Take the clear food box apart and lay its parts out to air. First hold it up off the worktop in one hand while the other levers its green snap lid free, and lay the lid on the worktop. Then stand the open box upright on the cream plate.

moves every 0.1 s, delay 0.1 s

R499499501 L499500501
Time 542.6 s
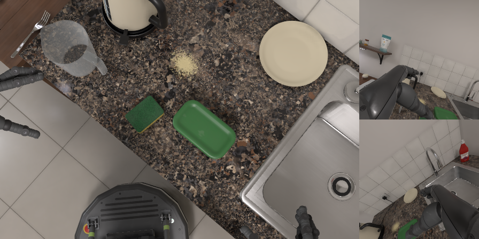C581 R543672228470542586595515526096t515488623i521606624m504606625r487607622l472604602e569709146 L428674285592540501485537408096t515512623i521394624m504394625r487393622l472396602e364741247

R499498501e495497493 L499501501
R499494500e490492483 Le500500496
R498489500e485484475 L498501501e500499491
R498484499e484479474 Le501498487
R498482500e485475476 Le501497485
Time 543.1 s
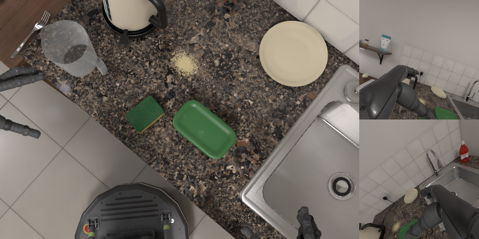C581 R543670228470542586595515526096t515488623i521606624m504606625r487607622l472604602e566706141 L428674285592540501485537408096t515512623i521394624m504394625r487393622l472396602e364740246

R499480501e480470471 Le501496483
R499479502e467460460 Le501495482
R499479501e467460463 L499500502e501495483
R499479499e479469477 Le502495485
R499482499501500500500e494482491 L498500501e501495487
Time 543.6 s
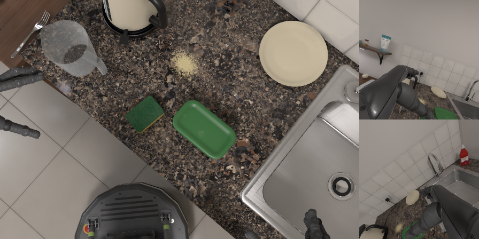C581 R543660227470542586595515526096t515488623i521606624m504606625r487607622l472604602e554690125 L428674285592540501485537408096t515512623i521394624m504394625r487393622l472396602e364738238

R500487500e499490497 L499500502e501496491
R500493501 Le500497495
hold
hold
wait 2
Ri501500500r500489501l500498501 L499499501
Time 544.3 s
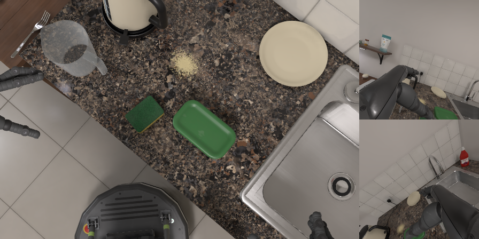C581 R543656227470541586595515526096t515488623i521606624m504606625r487607622l472604602e553684123 L427674285592540501485537408096t515512623i521394624m504394625r487393622l472396602e365737234

Ri502500500m501500500r500458494l502476507
Rm502500500r502436467l506446496
Ri502500500m502500500r503447447l507438468
Rr502475452l504460454
Rl502486464
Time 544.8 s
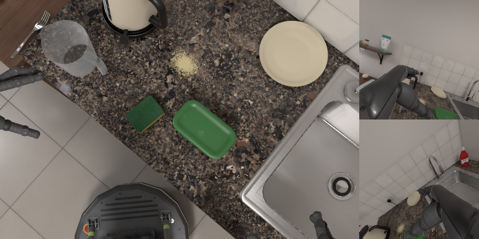C581 R543656227470541586595515526096t515488623i523605624m506606625r490540582l478542588e553684123 L428674285592540501485537408096t515512623i521394624m504394625r487393622l472396602e365737234

hold
Rr500500498l501500497
Rr500500499l501500498 Lt500501499i500498499
Rl501500498 Lt500508497i500491496m500495498r500498499
Lt499515492i500484491m500490494r500492495l499495497
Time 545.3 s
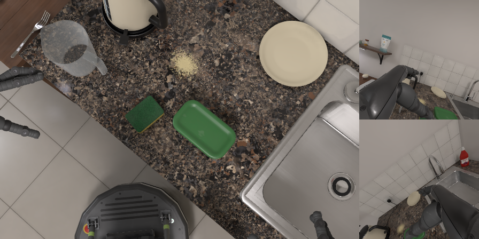C581 R543656227470541586595515526096t515488623i524605624m506606625r490540567l479538563e553684123 L428674285592540501485537408096t515512623i521394624m504394625r487393622l472396602e365737234

Rl500500498 Lt501520487i500478485m500481487r500485490l499489492
Lt502518486m500481486r500482488l498482484
Lt499510491i500489489r500488491l499486487
Rl500501499 Lt499506495m500493494r500492494
Lt499502497r500494495l499496495
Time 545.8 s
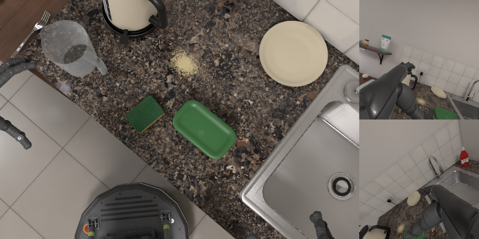C581 R543656227470541586595515526096t515488623i524605624m506606625r490540566l479538561e553684123 L428674285592540501485537408096t515536608i521372609m504371610r487374609l470379588e365737234

Ll499497496
R501501504500499500500e506504506 L501501502
R505504510500498499500e516509515 L504502503499500501500
R512511521499496499500e531519529 L510504504499501503500
R519520532499495498500e537528541 L516505506498502505500
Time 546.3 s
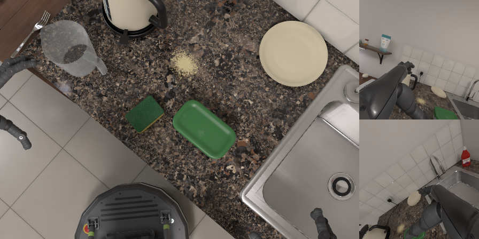C581 R544657229469541586595514528096t515488623i524605624m506606625r490540566l478539560e555686125 L429675285591541501485536408096t515537606i521370607m504370608r487369605l470377586e365737234

R523527541499493497500e530530539 L521508507498502507500e503496507
R524531545499493497500e517522526 L523510508497502508500e508491511
R525531546499493497500e510511516 L523509507498502508500e505488511
R525531546499493497500 L523508507498502508500e499485511
R526530546499493496500 L523509507498502508500e497484511
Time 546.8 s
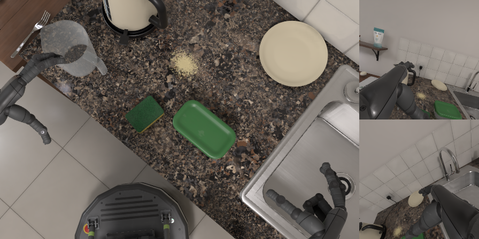C581 R556671248460544580591511539096t515488623i524605624m506606625r490540566l478539560e567696140 L439679288586551496477531408096t515537606i521370607m504370608r487369605l470377586e368733239

R527531547499493496500e511492515 L524509508497502508500e504485512
R528532546499493496500e512490517 L524510508497502508500e506486512
R526533545499493497500 L525509508497502507500e502482512
R518534536499492497500 L524510507498502507500e498479512
R507536524499491496500 L523510507498502508500e498477512
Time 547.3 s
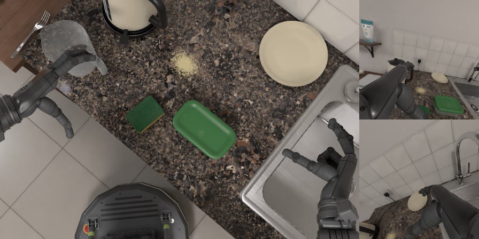C581 R568686270452548574586507551096t515488623i524605624m506606625r490540566l478539560e573694148 L451684291578562490470523407096t515537606i521370607m504370608r487369605l470377586e368725244

R493539507499490496500 L523509507498502508500e504479512
R481541493499490496500 L523509507497502508500e508479512
R472544483499489496500 L524509506497502507500e509478512
R468545480499489495500 L524509506498502507500e508475512
R466546480498489495500 L524509507498502508500e508473512
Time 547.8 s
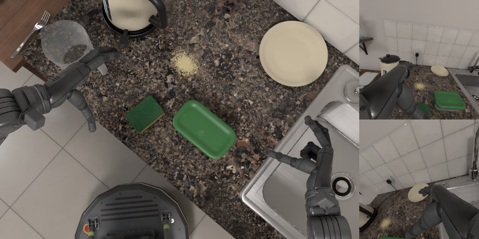C581 R561707270443552564576503565096t515488623i524605624m506606625r490540566l478539560e572694147 L463690294569571484464514408096t515537606i521370607m504370608r487369605l470377586e370715250

R467545482498489496500 L524510507498502508500e514476511
R467543486498490497500 L524510507497502508500e520481510
R468542491499493498500 L524510507498502508500
R468540497499496498500 L524509507498502507500
R470537502e494535504 L523508507498502507500
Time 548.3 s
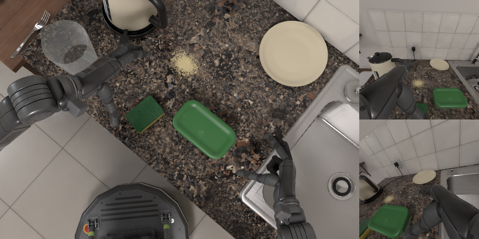C581 R545729262438557553565500576096t515488623i524605624m506606625r490540566l478539560e567697140 L475695298558579479459505409096t515537606i521370607m504370608r487369605l470377586e377704255

R475529504e493536505 L518507506498501506500
R481521504e495525505 L513505504499501504500
R488512502 L506503503500500502500
R494504501500499500500
L499500500
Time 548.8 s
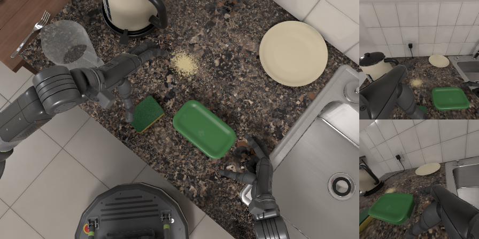C581 R536740263437557553565500576096t515488623i524605624m506606625r490540566l478539560e564710142 L482698300551582476457500410096t515537606i521370607m504370608r487369605l470377586e386700257

hold
hold
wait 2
L498499501
R498499500
hold
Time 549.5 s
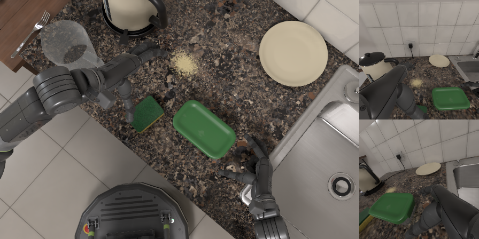C581 R536740263437557553564500577096t515488623i524605624m506606625r490540566l478539560e565709142 L482698300551582476458500409096t515537606i521370607m504370608r487369605l470377586e386700257

hold
hold
Re505491502 L499499500
Re511478505
Re515469508
Re514469509
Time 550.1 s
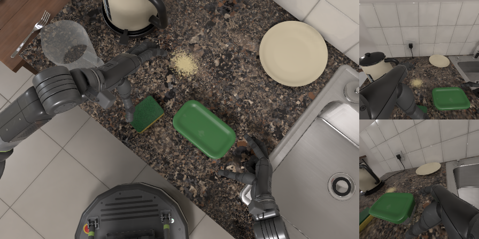C581 R536740263437557553564500577096t515488623i524605624m506606625r490540566l478539560e566706143 L482698300552582476458500409096t515537606i521370607m504370608r487369605l470377586e386700257

Re512473509
Re510476508
Re509477510
Re508479509
Re507480508
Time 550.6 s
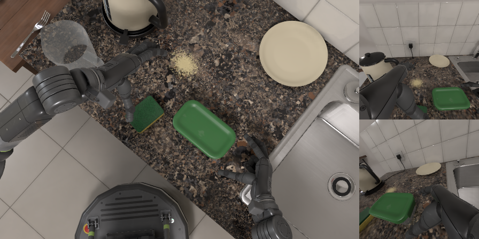C581 R536740263437557552564500577096t515488623i524605624m506606625r490540566l478539560e572693147 L482698300552582476458500409096t515537606i521370607m504370608r487369605l470377586e386700257

Re506482508
Re505484509
hold
hold
hold
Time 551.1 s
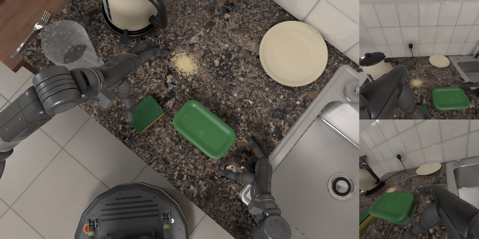C581 R536740263437557552564500577096t515488623i524605624m506606625r490540566l478539560e575685151 L482698300552582476458500409096t515537606i521370607m504370608r487369605l470377586e386700257

hold
R497501503
R493504506
R488510512
R484514515500501500500
R482515518
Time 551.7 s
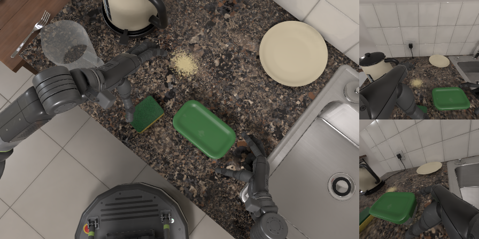C581 R534742265437557553564500577096t515488623i524605624m506606625r490540566l478539560e576688154 L482698300552582476458500409096t515537606i521370607m504370608r487369605l470377586e386700257

R481513518
R482509516
R484506513
R489503509
R492501505
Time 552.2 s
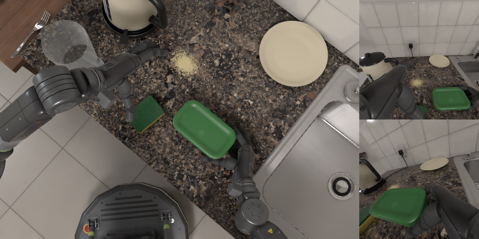C581 R526748273437557553565500576096t515488623i524605624m506606625r490540566l478539560e579696167 L482698300551582476458500409096t515537606i521370607m504370608r487369605l470377586e386700257

hold
hold
R499499500
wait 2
Rt500505501i500492501m500495500
hold
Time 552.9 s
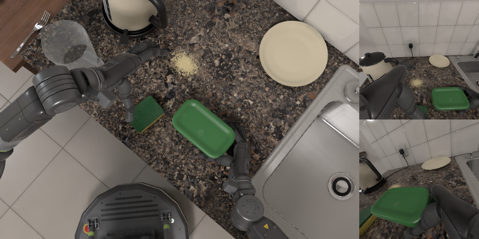C581 R524749275437557553565500576096t515488623i524605624m506606625r490540566l478539560e580697170 L482698300552582476458500409096t515537606i521370607m504370608r487369605l470377586e386700257

Ri500493501m500495500
Rt500507500i500495500m500495500
Ri500495500m500495500
Rt500506500m500495500
Rt500506500i500496500m500495500
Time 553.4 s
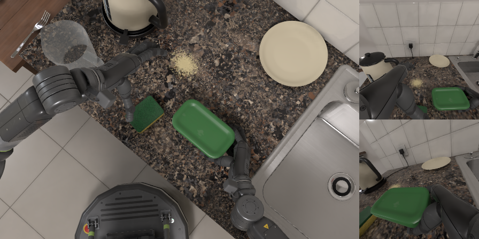C581 R524749275437557553565500576083t515498624i524594625m506598625r490540566l478539560e580697170 L482698300552582476458500409096t515537606i521370607m504370608r487369605l470377586e386700257

Rt500502500i500501500m500495500
Rm500495500
Rm500495500
Rm500495500
Rm500495500
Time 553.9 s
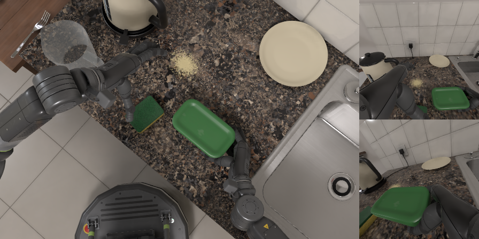C581 R524749275437557553565500576077t515500624i523594625m506590625r490540566l478539560e580697170 L482698300552582476458500409096t515537606i521370607m504370608r487369605l470377586e386700257

Rm500495500
Rt500503501m501500500
Rt500510501i500496501m500498500r500500499l501500499
Rt500518501i500493501m500495500r500500497l501500497
Rt500520500i500491501m500491499
Rm500489498r500500497
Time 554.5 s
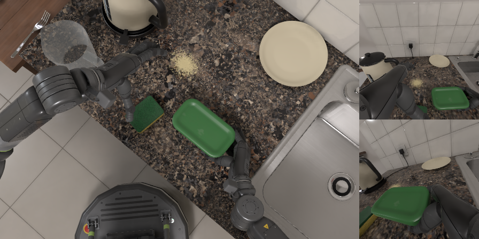C581 R524749275437557553565500576072t515503625i523591626m506589626r490540565l479539558e580697170 L482698300552582476458500409096t515537606i521370607m504370608r487369605l470377586e386700257

Rr500500497l501500497
Ri500495500
Rt501517500r500500497
Rr500500497l500500498
hold
R499498500t501523499i500493501m499487499r500501497l500501498 Lt500497503i500503503m500503503r500504503l501503504
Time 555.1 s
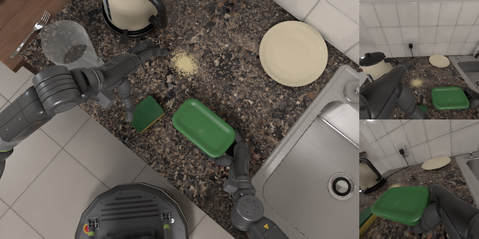C581 R524749275437557553565500576071t515503625i523590626m507588625r490540560l479539554e580697170 L482698300552582476458500409096t515537606i521370607m504370608r487369605l470377586e386700257

R499495500t502540494i499484500m499479496r500501499 Lt500491507i500509507m500508507r500509507l502505506
R498491500t504553487i499477499m499472494r500501499 Lt500489509i500504503m500503502r500506505l501503503
R498484500t504553486i499476498m499472493r500501499l500501499 Lt500486508i500508504m500504501r500505504l501502502
R498477500t504553486i499475498m500471493 Lt500501500i500503503m500504503r500502502l501503503
R498471502499498499500l500501499 L502501498t500502499i500503503m500504504r500504503
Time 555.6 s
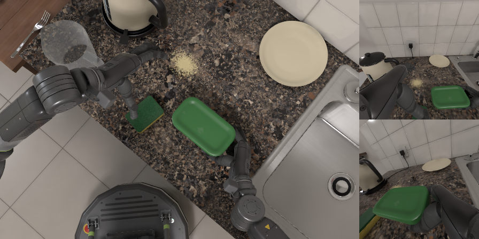C581 R524745275438557553565500576069t516505625i523590626m506588625r490541558l479541552e580695169 L482698300552582476458500409096t515524615i521378613m504375612r487377611l471381590e386700257

R496468505498496498500r500501499l500501499 L505504496i500502502
R491466510497492495500 L512509493t500500501i500502502m500503503l500501501
R486464515496489493500 L517513490t500498501e507501500
R482464519496487492500r499501499 L521515489t500498501i500501501e506496501
R482466521496486493500 L520514490t500496502i500504502m500503501e504492502
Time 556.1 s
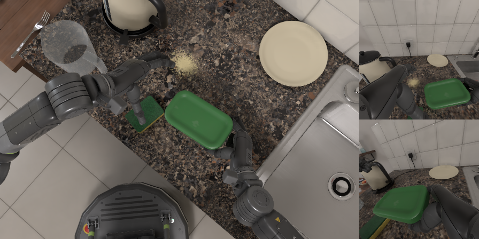C581 R521730279437564543556500583069t516506625i524590626m506588625r490542557l478542551e581686173 L487702297551582476458500409096t515526615i521381616m504380618r487380613l472384593e388701257

R485473517496488494500 L515511492t500499501i500501500m500501500e504492502
R489481511497492496500 L510507494e503494501
R493489504499496498500 L504503496m500499500e501497500
hold
Lm500499500
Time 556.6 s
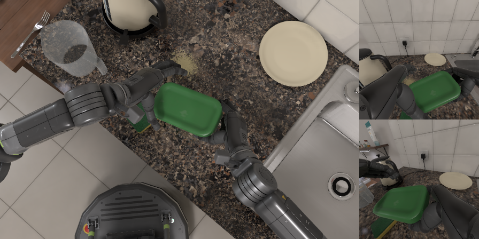C581 R515721284436571530543500590069t516506625i524590626m506588625r490543556l478542551e582684184 L493706294552582476458500409096t515525616i521382616m504381618r487380613l472384593e389698257

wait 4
L499499499
R499498498
hold
hold
R499499500
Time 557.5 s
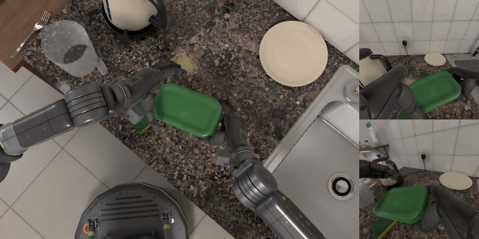C581 R515721284436571530543500590069t516506625i524590626m506588625r490543556l478542551e582684184 L493706294552582476458500409096t515525616i521382616m504381618r487380613l472384593e389698257

hold
L500502499t500495503i500504503m500506504r500505503l500505504
L501507499500500498500
L504515498500500497500i500505503m500506503r500504503l500505504
L505521498501500496500t500497501i500505503m500506503r500504503l500505504
L506521497i500505503m500506503r500504503l500505504
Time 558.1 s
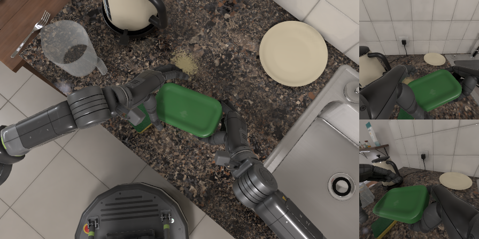C581 R515721284436571530543500590069t516506625i524590626m506588625r490543556l478542551e582684184 L494710294553581476458501409096t515520619i521386620m504387622r488385617l472389598e389701257

L504516497t500499501i500504503r500505503
L503508498t500499501i500505503m500505502r500505503l500506504
L501503499t500498502i500506503m500505501r500505503l500505503
Lt500495503i500507503r500505502
Lt500495503i500506502m500506500r500506501l500503502
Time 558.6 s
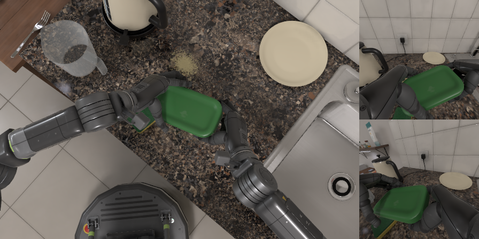C581 R515721284436571530543500590069t516506625i524590626m506588625r490543556l478542551e582684184 L497716293555580477458503409096t515518621i521394624m504395625r488392621l472398603e389706256

Lt500493503i500499500m500505500r500505500
Lt500493502m500505500r500504500
Lt500499500m500505500r500504500l500504502
Lt500491503i500507502m500503500r500506500
Lt501473506i500516504m500507501l500502501
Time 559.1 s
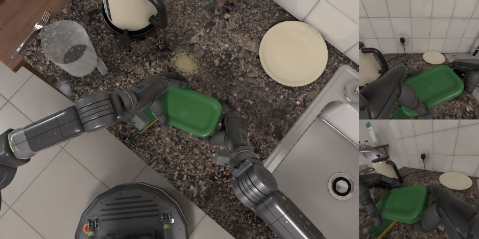C581 R515721284436571531543500590068t515506625i524590626m507588625r490543556l478542551e582684184 L496716293555580477458503409096t515515622i521395624m504400625r488399622l472402606e389706256

Lt501455504i500523504m500511500r500505501
Lt501451503i499523504m500512500r500506501
Lt501450503i499524504m500513500l500501500
L499500499
Rt506552486m499470493 Lt500453502m501514500
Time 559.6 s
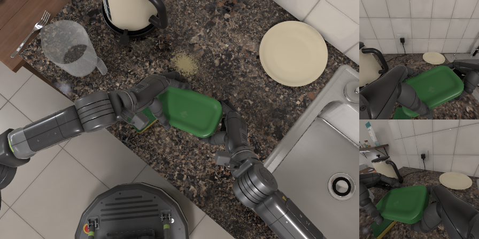C581 R515721284436571530543500590068t514506625i524590626m506589625r490543556l478542551e582684184 L496716293555580477458503410096t516511624i521398626m504401625r487401622l472404607e389706256

R498498499 Li499524503
hold
L500497499501500501500e501492502
L500495498502500503500e502484504
L501491497504500507500e503473506
L503488497505499510500e508463507
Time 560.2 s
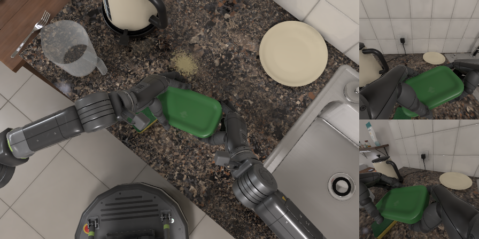C581 R515721284436571530543500590069t515506625i524590626m506588625r490543556l478542551e582683184 L496715293554581478458503409096t515511623i521399625m504402626r487402622l472404606e389703256

L504485496506499512500e511456506
L505483496506500513500e516452504
L505483495506500513500e517453501
L505484495506500512500e519456499
L504485496505500509500e515464497
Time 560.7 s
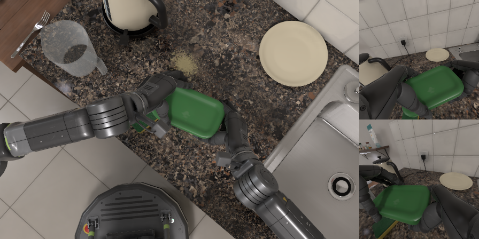C581 R515720284435570531543499590069t516505625i524589626m507588626r490543556l478542551e582683183 L498711293537592485458502409095t514510623i520399625m503402626r487402622l472404606e393684259

L503489496504500507500e511474496
Re500498502
hold
hold
hold
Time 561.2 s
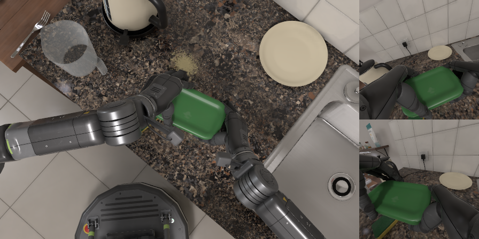C581 R515721284436570531543500590069t516505625i523589626m506588626r490543556l478542551e582684184 L498707292527596491459503409095t513511623i520399626m503402626r487401622l472404606e397674258

hold
L498495499e499493499
L495490500t504453502e498487499
L491481502500501499500e493479497
R499499500 L490475502499502500500e494474495
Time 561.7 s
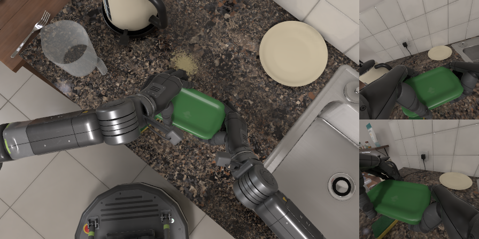C581 R515721284436570531543500590069t516505625i523589626m506588626r490543556l478542551e582684184 L498705292528596490458503409095t515511623i521399626m503402626r487402622l472404606e396671258

R505498503500501500500 L494468499499504499500e497468493
R512497507500503500500 L501466494499505499500t499453502m501513499r501507501e503467491
R524495514500505501500 L508468489498506498500e508474492
R533496519500507501500 L513477487498507499500e512483493
R540495523501508501500 L513496487498507499500e511492496
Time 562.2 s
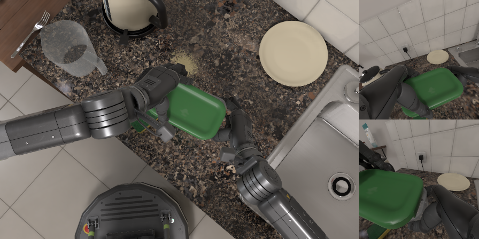C581 R520720287437570533546500589068t517505625i523589626m506588626r490543556l478542551e582683184 L497692291528595487453502412095t516511624i521400626m503402626r487402622l472404606e395658254

R544494525502509501500 L512515489498506499500e507504500
R545494527501510501500 L509537491498506498500e504519506
R544496527501510501500 L508549491498506498500e504530509
R543501527501510501500 L506556492499505498500e502535509
R543507526502510501500 L507556492499505499500
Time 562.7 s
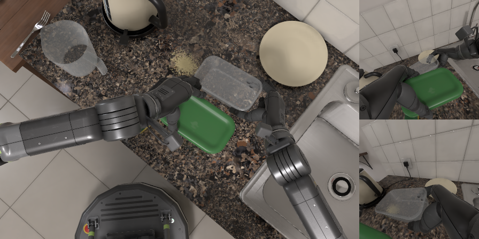C581 R541718300441569542558500581068t517505625i523589626m506588626r490543556l478542551e583683185 L503701286528594481444500417095t516511623i521400626m503402626r487402622l472404606e398661255

R543512525501510501500 L507556491499504499500
R543514525501509501500 L508555491499504499500e507543504
R543516525501509501500 L506555492499503499500e508547503
R543516525502510501500t502552485i499476498 L506553493499502499500t499453502i498522503e508551500
R542517525502510500500 L504548494e507543498
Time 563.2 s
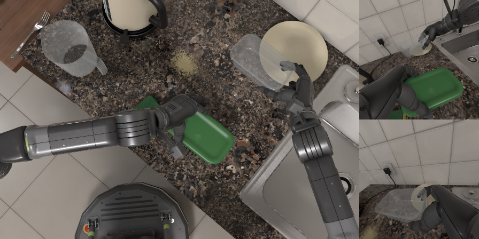C581 R562724313447567552570500572068t517505625i523589626m506588626r490543556l478542551e582684193 L507728282528593477438500421095t516511623i521400626m503402626r487402622l472404606e400681258

R542515524501510500500 L503540495e507538496
R541515523501509501500 L501530497e506532495
R537512521501508501500 L500522498
R528510516501506500500 L500512499
R518506511501505500500 L499507499
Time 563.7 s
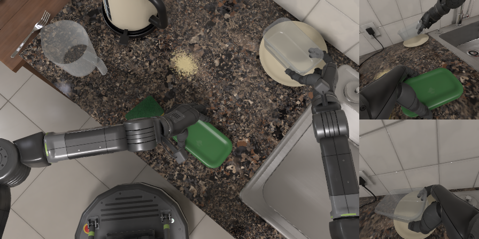C581 R583732325454565561580500560068t516505624i523589626m506588626r490543556l478542551e580685204 L509747280529593476438499422095t515511623i521400626m503402626r487402622l472404606e401698257

R508502505
R503499501
hold
hold
hold
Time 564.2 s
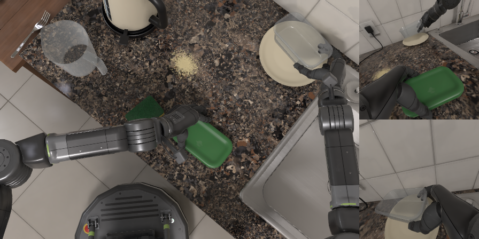C581 R588734329456564563582500557068t516505624i523589626m506588626r490543556l478542551e579686208 L509749280529593476438500422095t515511623i520400626m504402626r487402622l472404606e402699256

hold
hold
R497497498 L499499498
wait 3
R498500498 Lt500465504i499516503m501510500r501505501l500501501
R498502498 Lt500489503i500505502m501503500r500502500l500500501
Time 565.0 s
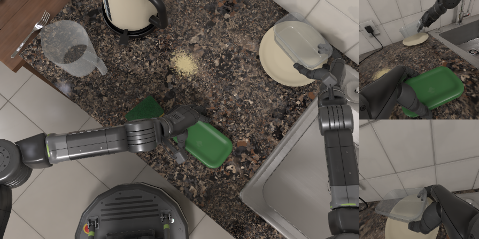C581 R588734329456564563582500557068t516505624i523589626m506588626r490543556l478542551e579686208 L509749280529593476438500422095t515511623i520400626m503402626r487402622l472404606e402700256

R498504498 Lt500501500i500499500m500499500r500499500l500499500
R498505499 Li500498500m500498500r500498500
R498506499 Lt500500499i500497499m500498500r500498500l500497499
R498506499 Lt500501499i500497499m500498500r500497500l500497498
R499506499 Lt500506496i500493497m500493499r500493499l500495497
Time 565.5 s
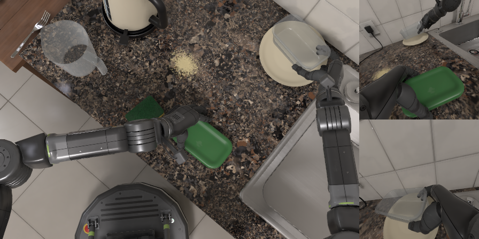C581 R588737329456564563582500557068t516505624i523589626m506588626r490543556l478542551e579687208 L509749280529593477438500422096t515514622i521398625m504400626r487400622l472403606e402699256

R499506498 L499498499t500511493i500484491m500483493r500482493l500490494
R498506498 L498495499t500511494i500483491m500483492r500487494l500487493
R497506498 L497491500t498506496r500489494l500485490
R498506499 L495484502t500501499i500496497r500495496
R498506499 L494478503t501499500
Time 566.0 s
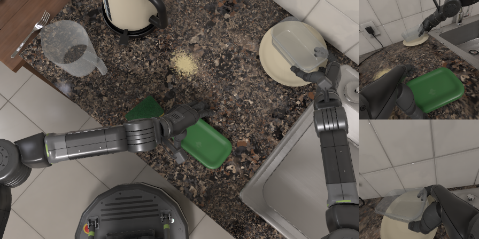C581 R588741329456564563582500557068t516505624i523589626m506588626r490543556l478542551e579688209 L509748280529593477438499422096t514526615i521380616m504382618r487383616l473392599e401699256

R498505499 L493470504r500498499l499496497
R498504498 L492464504l499496497
R498504498 L492457505l499496496
R498505498 L491453505l499497497e497472503
R498505499t502552486i500477498 L491451505e496462502
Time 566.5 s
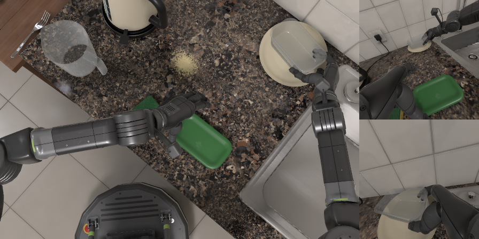C581 R588744329456564563582500557068t516505624i523589626m506588626r490543556l478542551e579688210 L505732283529593477438500422096t515524616i521382617m504381618r487380614l472386595e398692258

R498504499 L492452505e499462501
R498503499 L494463504e499471499
R498503499 L495474503e502480499
L496486501e501487499
hold
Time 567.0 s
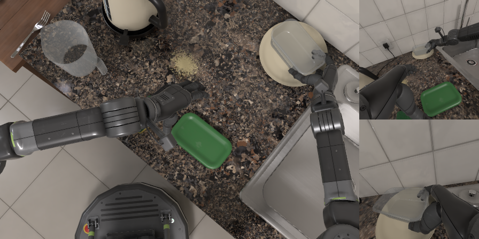C581 R588746329456564563582500557068t515505624i524589626m507588626r490543556l478542551e578689211 L503714285529593477438500422096t515524616i521382617m504381618r487381614l472387596e396677258

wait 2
Rt502540493i500482500m498477496
Rt500514499i500494500m499492499
Rt500499500i500501500m500501500
Rt500499500i500501500
Rt500499500i500502500m500502500
Rt500499500i500502500m500502500
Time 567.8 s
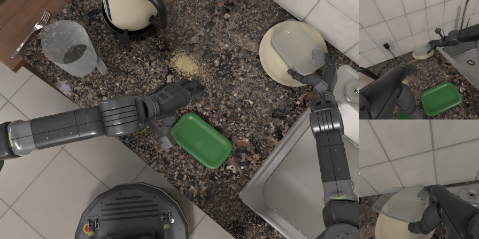C581 R588746329456564563582500557073t515502624i524591626m506590626r490543556l478542551e578689211 L502713285529593476438499422096t515524616i521382617m504381618r487381614l472387596e396676258

R498498498t500496500i500506500m500505500r500499501l500499501
Rt500489499i500509500m500510499r501497503l500500503
Rt500489500i500509500m500513500r500498506l500499504
Rt500493500i500508499m500509500r500499504l501497504
Rt500499501i500506499m500502500r500500503l501498505
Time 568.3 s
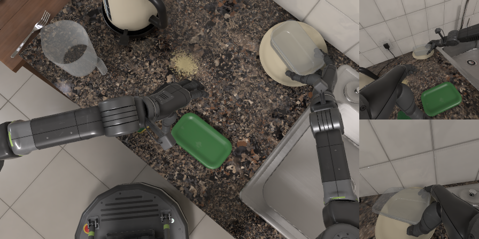C581 R588746329456564563582500557093t515493624i524601626m507600626r490540559l478541553e578689211 L502713285529593476438500422096t515524616i521382617m504381618r487381614l472387596e396676258

Ri500504499r500500502l500500503
Rt500509502i500496501r500500504l501500503
Rt500516503i500490503m500495501r500501501l501500500
Rt500499500i500495501m500499500r500500502l501500501
R500497496r500500502l500500501
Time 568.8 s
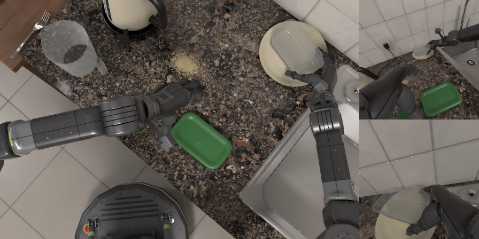C581 R588746329456564563582500557090t515497625i524602625m506601626r490540564l479539559e578689211 L503713285529593476438500422096t515524616i521382617m504381618r487381614l472386595e396676258

R502495492t500491498
R507492486t500496499 L499498499
R510489480t500499500
R513484476
R513479475t500501500
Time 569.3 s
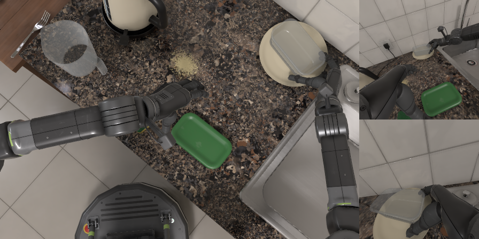C581 R591744325456564563582500557094t515492624i524601625m506601626r490540566l479539560e580688207 L503713285529593476438499422096t515524616i521382617m504381618r487381614l472386595e396676258

R514469475
R513460475
R513455476
R511455478
R508464482
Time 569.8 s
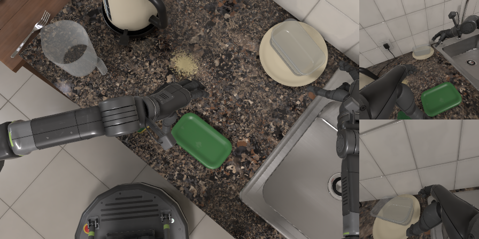C581 R599729313457564563582500557093t515493624i524601625m506601626r490540566l479539560e582684193 L503713285529593476438500422096t515524616i521382617m504381618r487381614l472386595e396676258

R506474488
R502487494
hold
hold
hold
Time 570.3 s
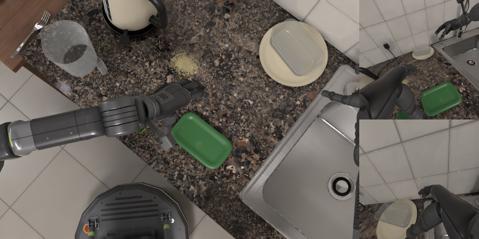C581 R602719308456564563582500557093t515493624i524601625m506601626r490540566l479539560e582683187 L503713285529593476438500422096t515524616i521382617m504381618r487381614l472386595e396676258

hold
hold
hold
hold
hold
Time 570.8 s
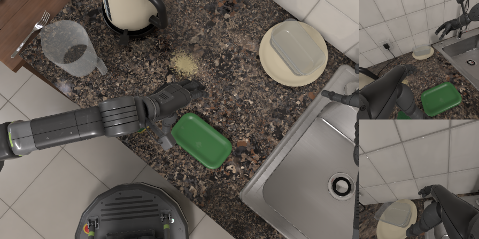C581 R602719308456564563582500557093t515493624i524601625m506601626r490540566l479539560e582683187 L503713285529593476438500422096t515524616i521382617m504381618r487381614l472386595e396676258

hold
hold
hold
hold
hold
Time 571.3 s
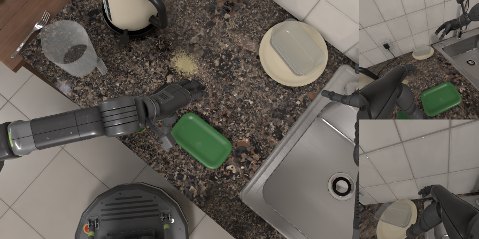C581 R602719308456564563582500557093t515493624i524601625m506601626r490540566l479539560e582683187 L503713285529593476438500422096t515524616i521382617m504381618r487381614l472386595e396676258

done
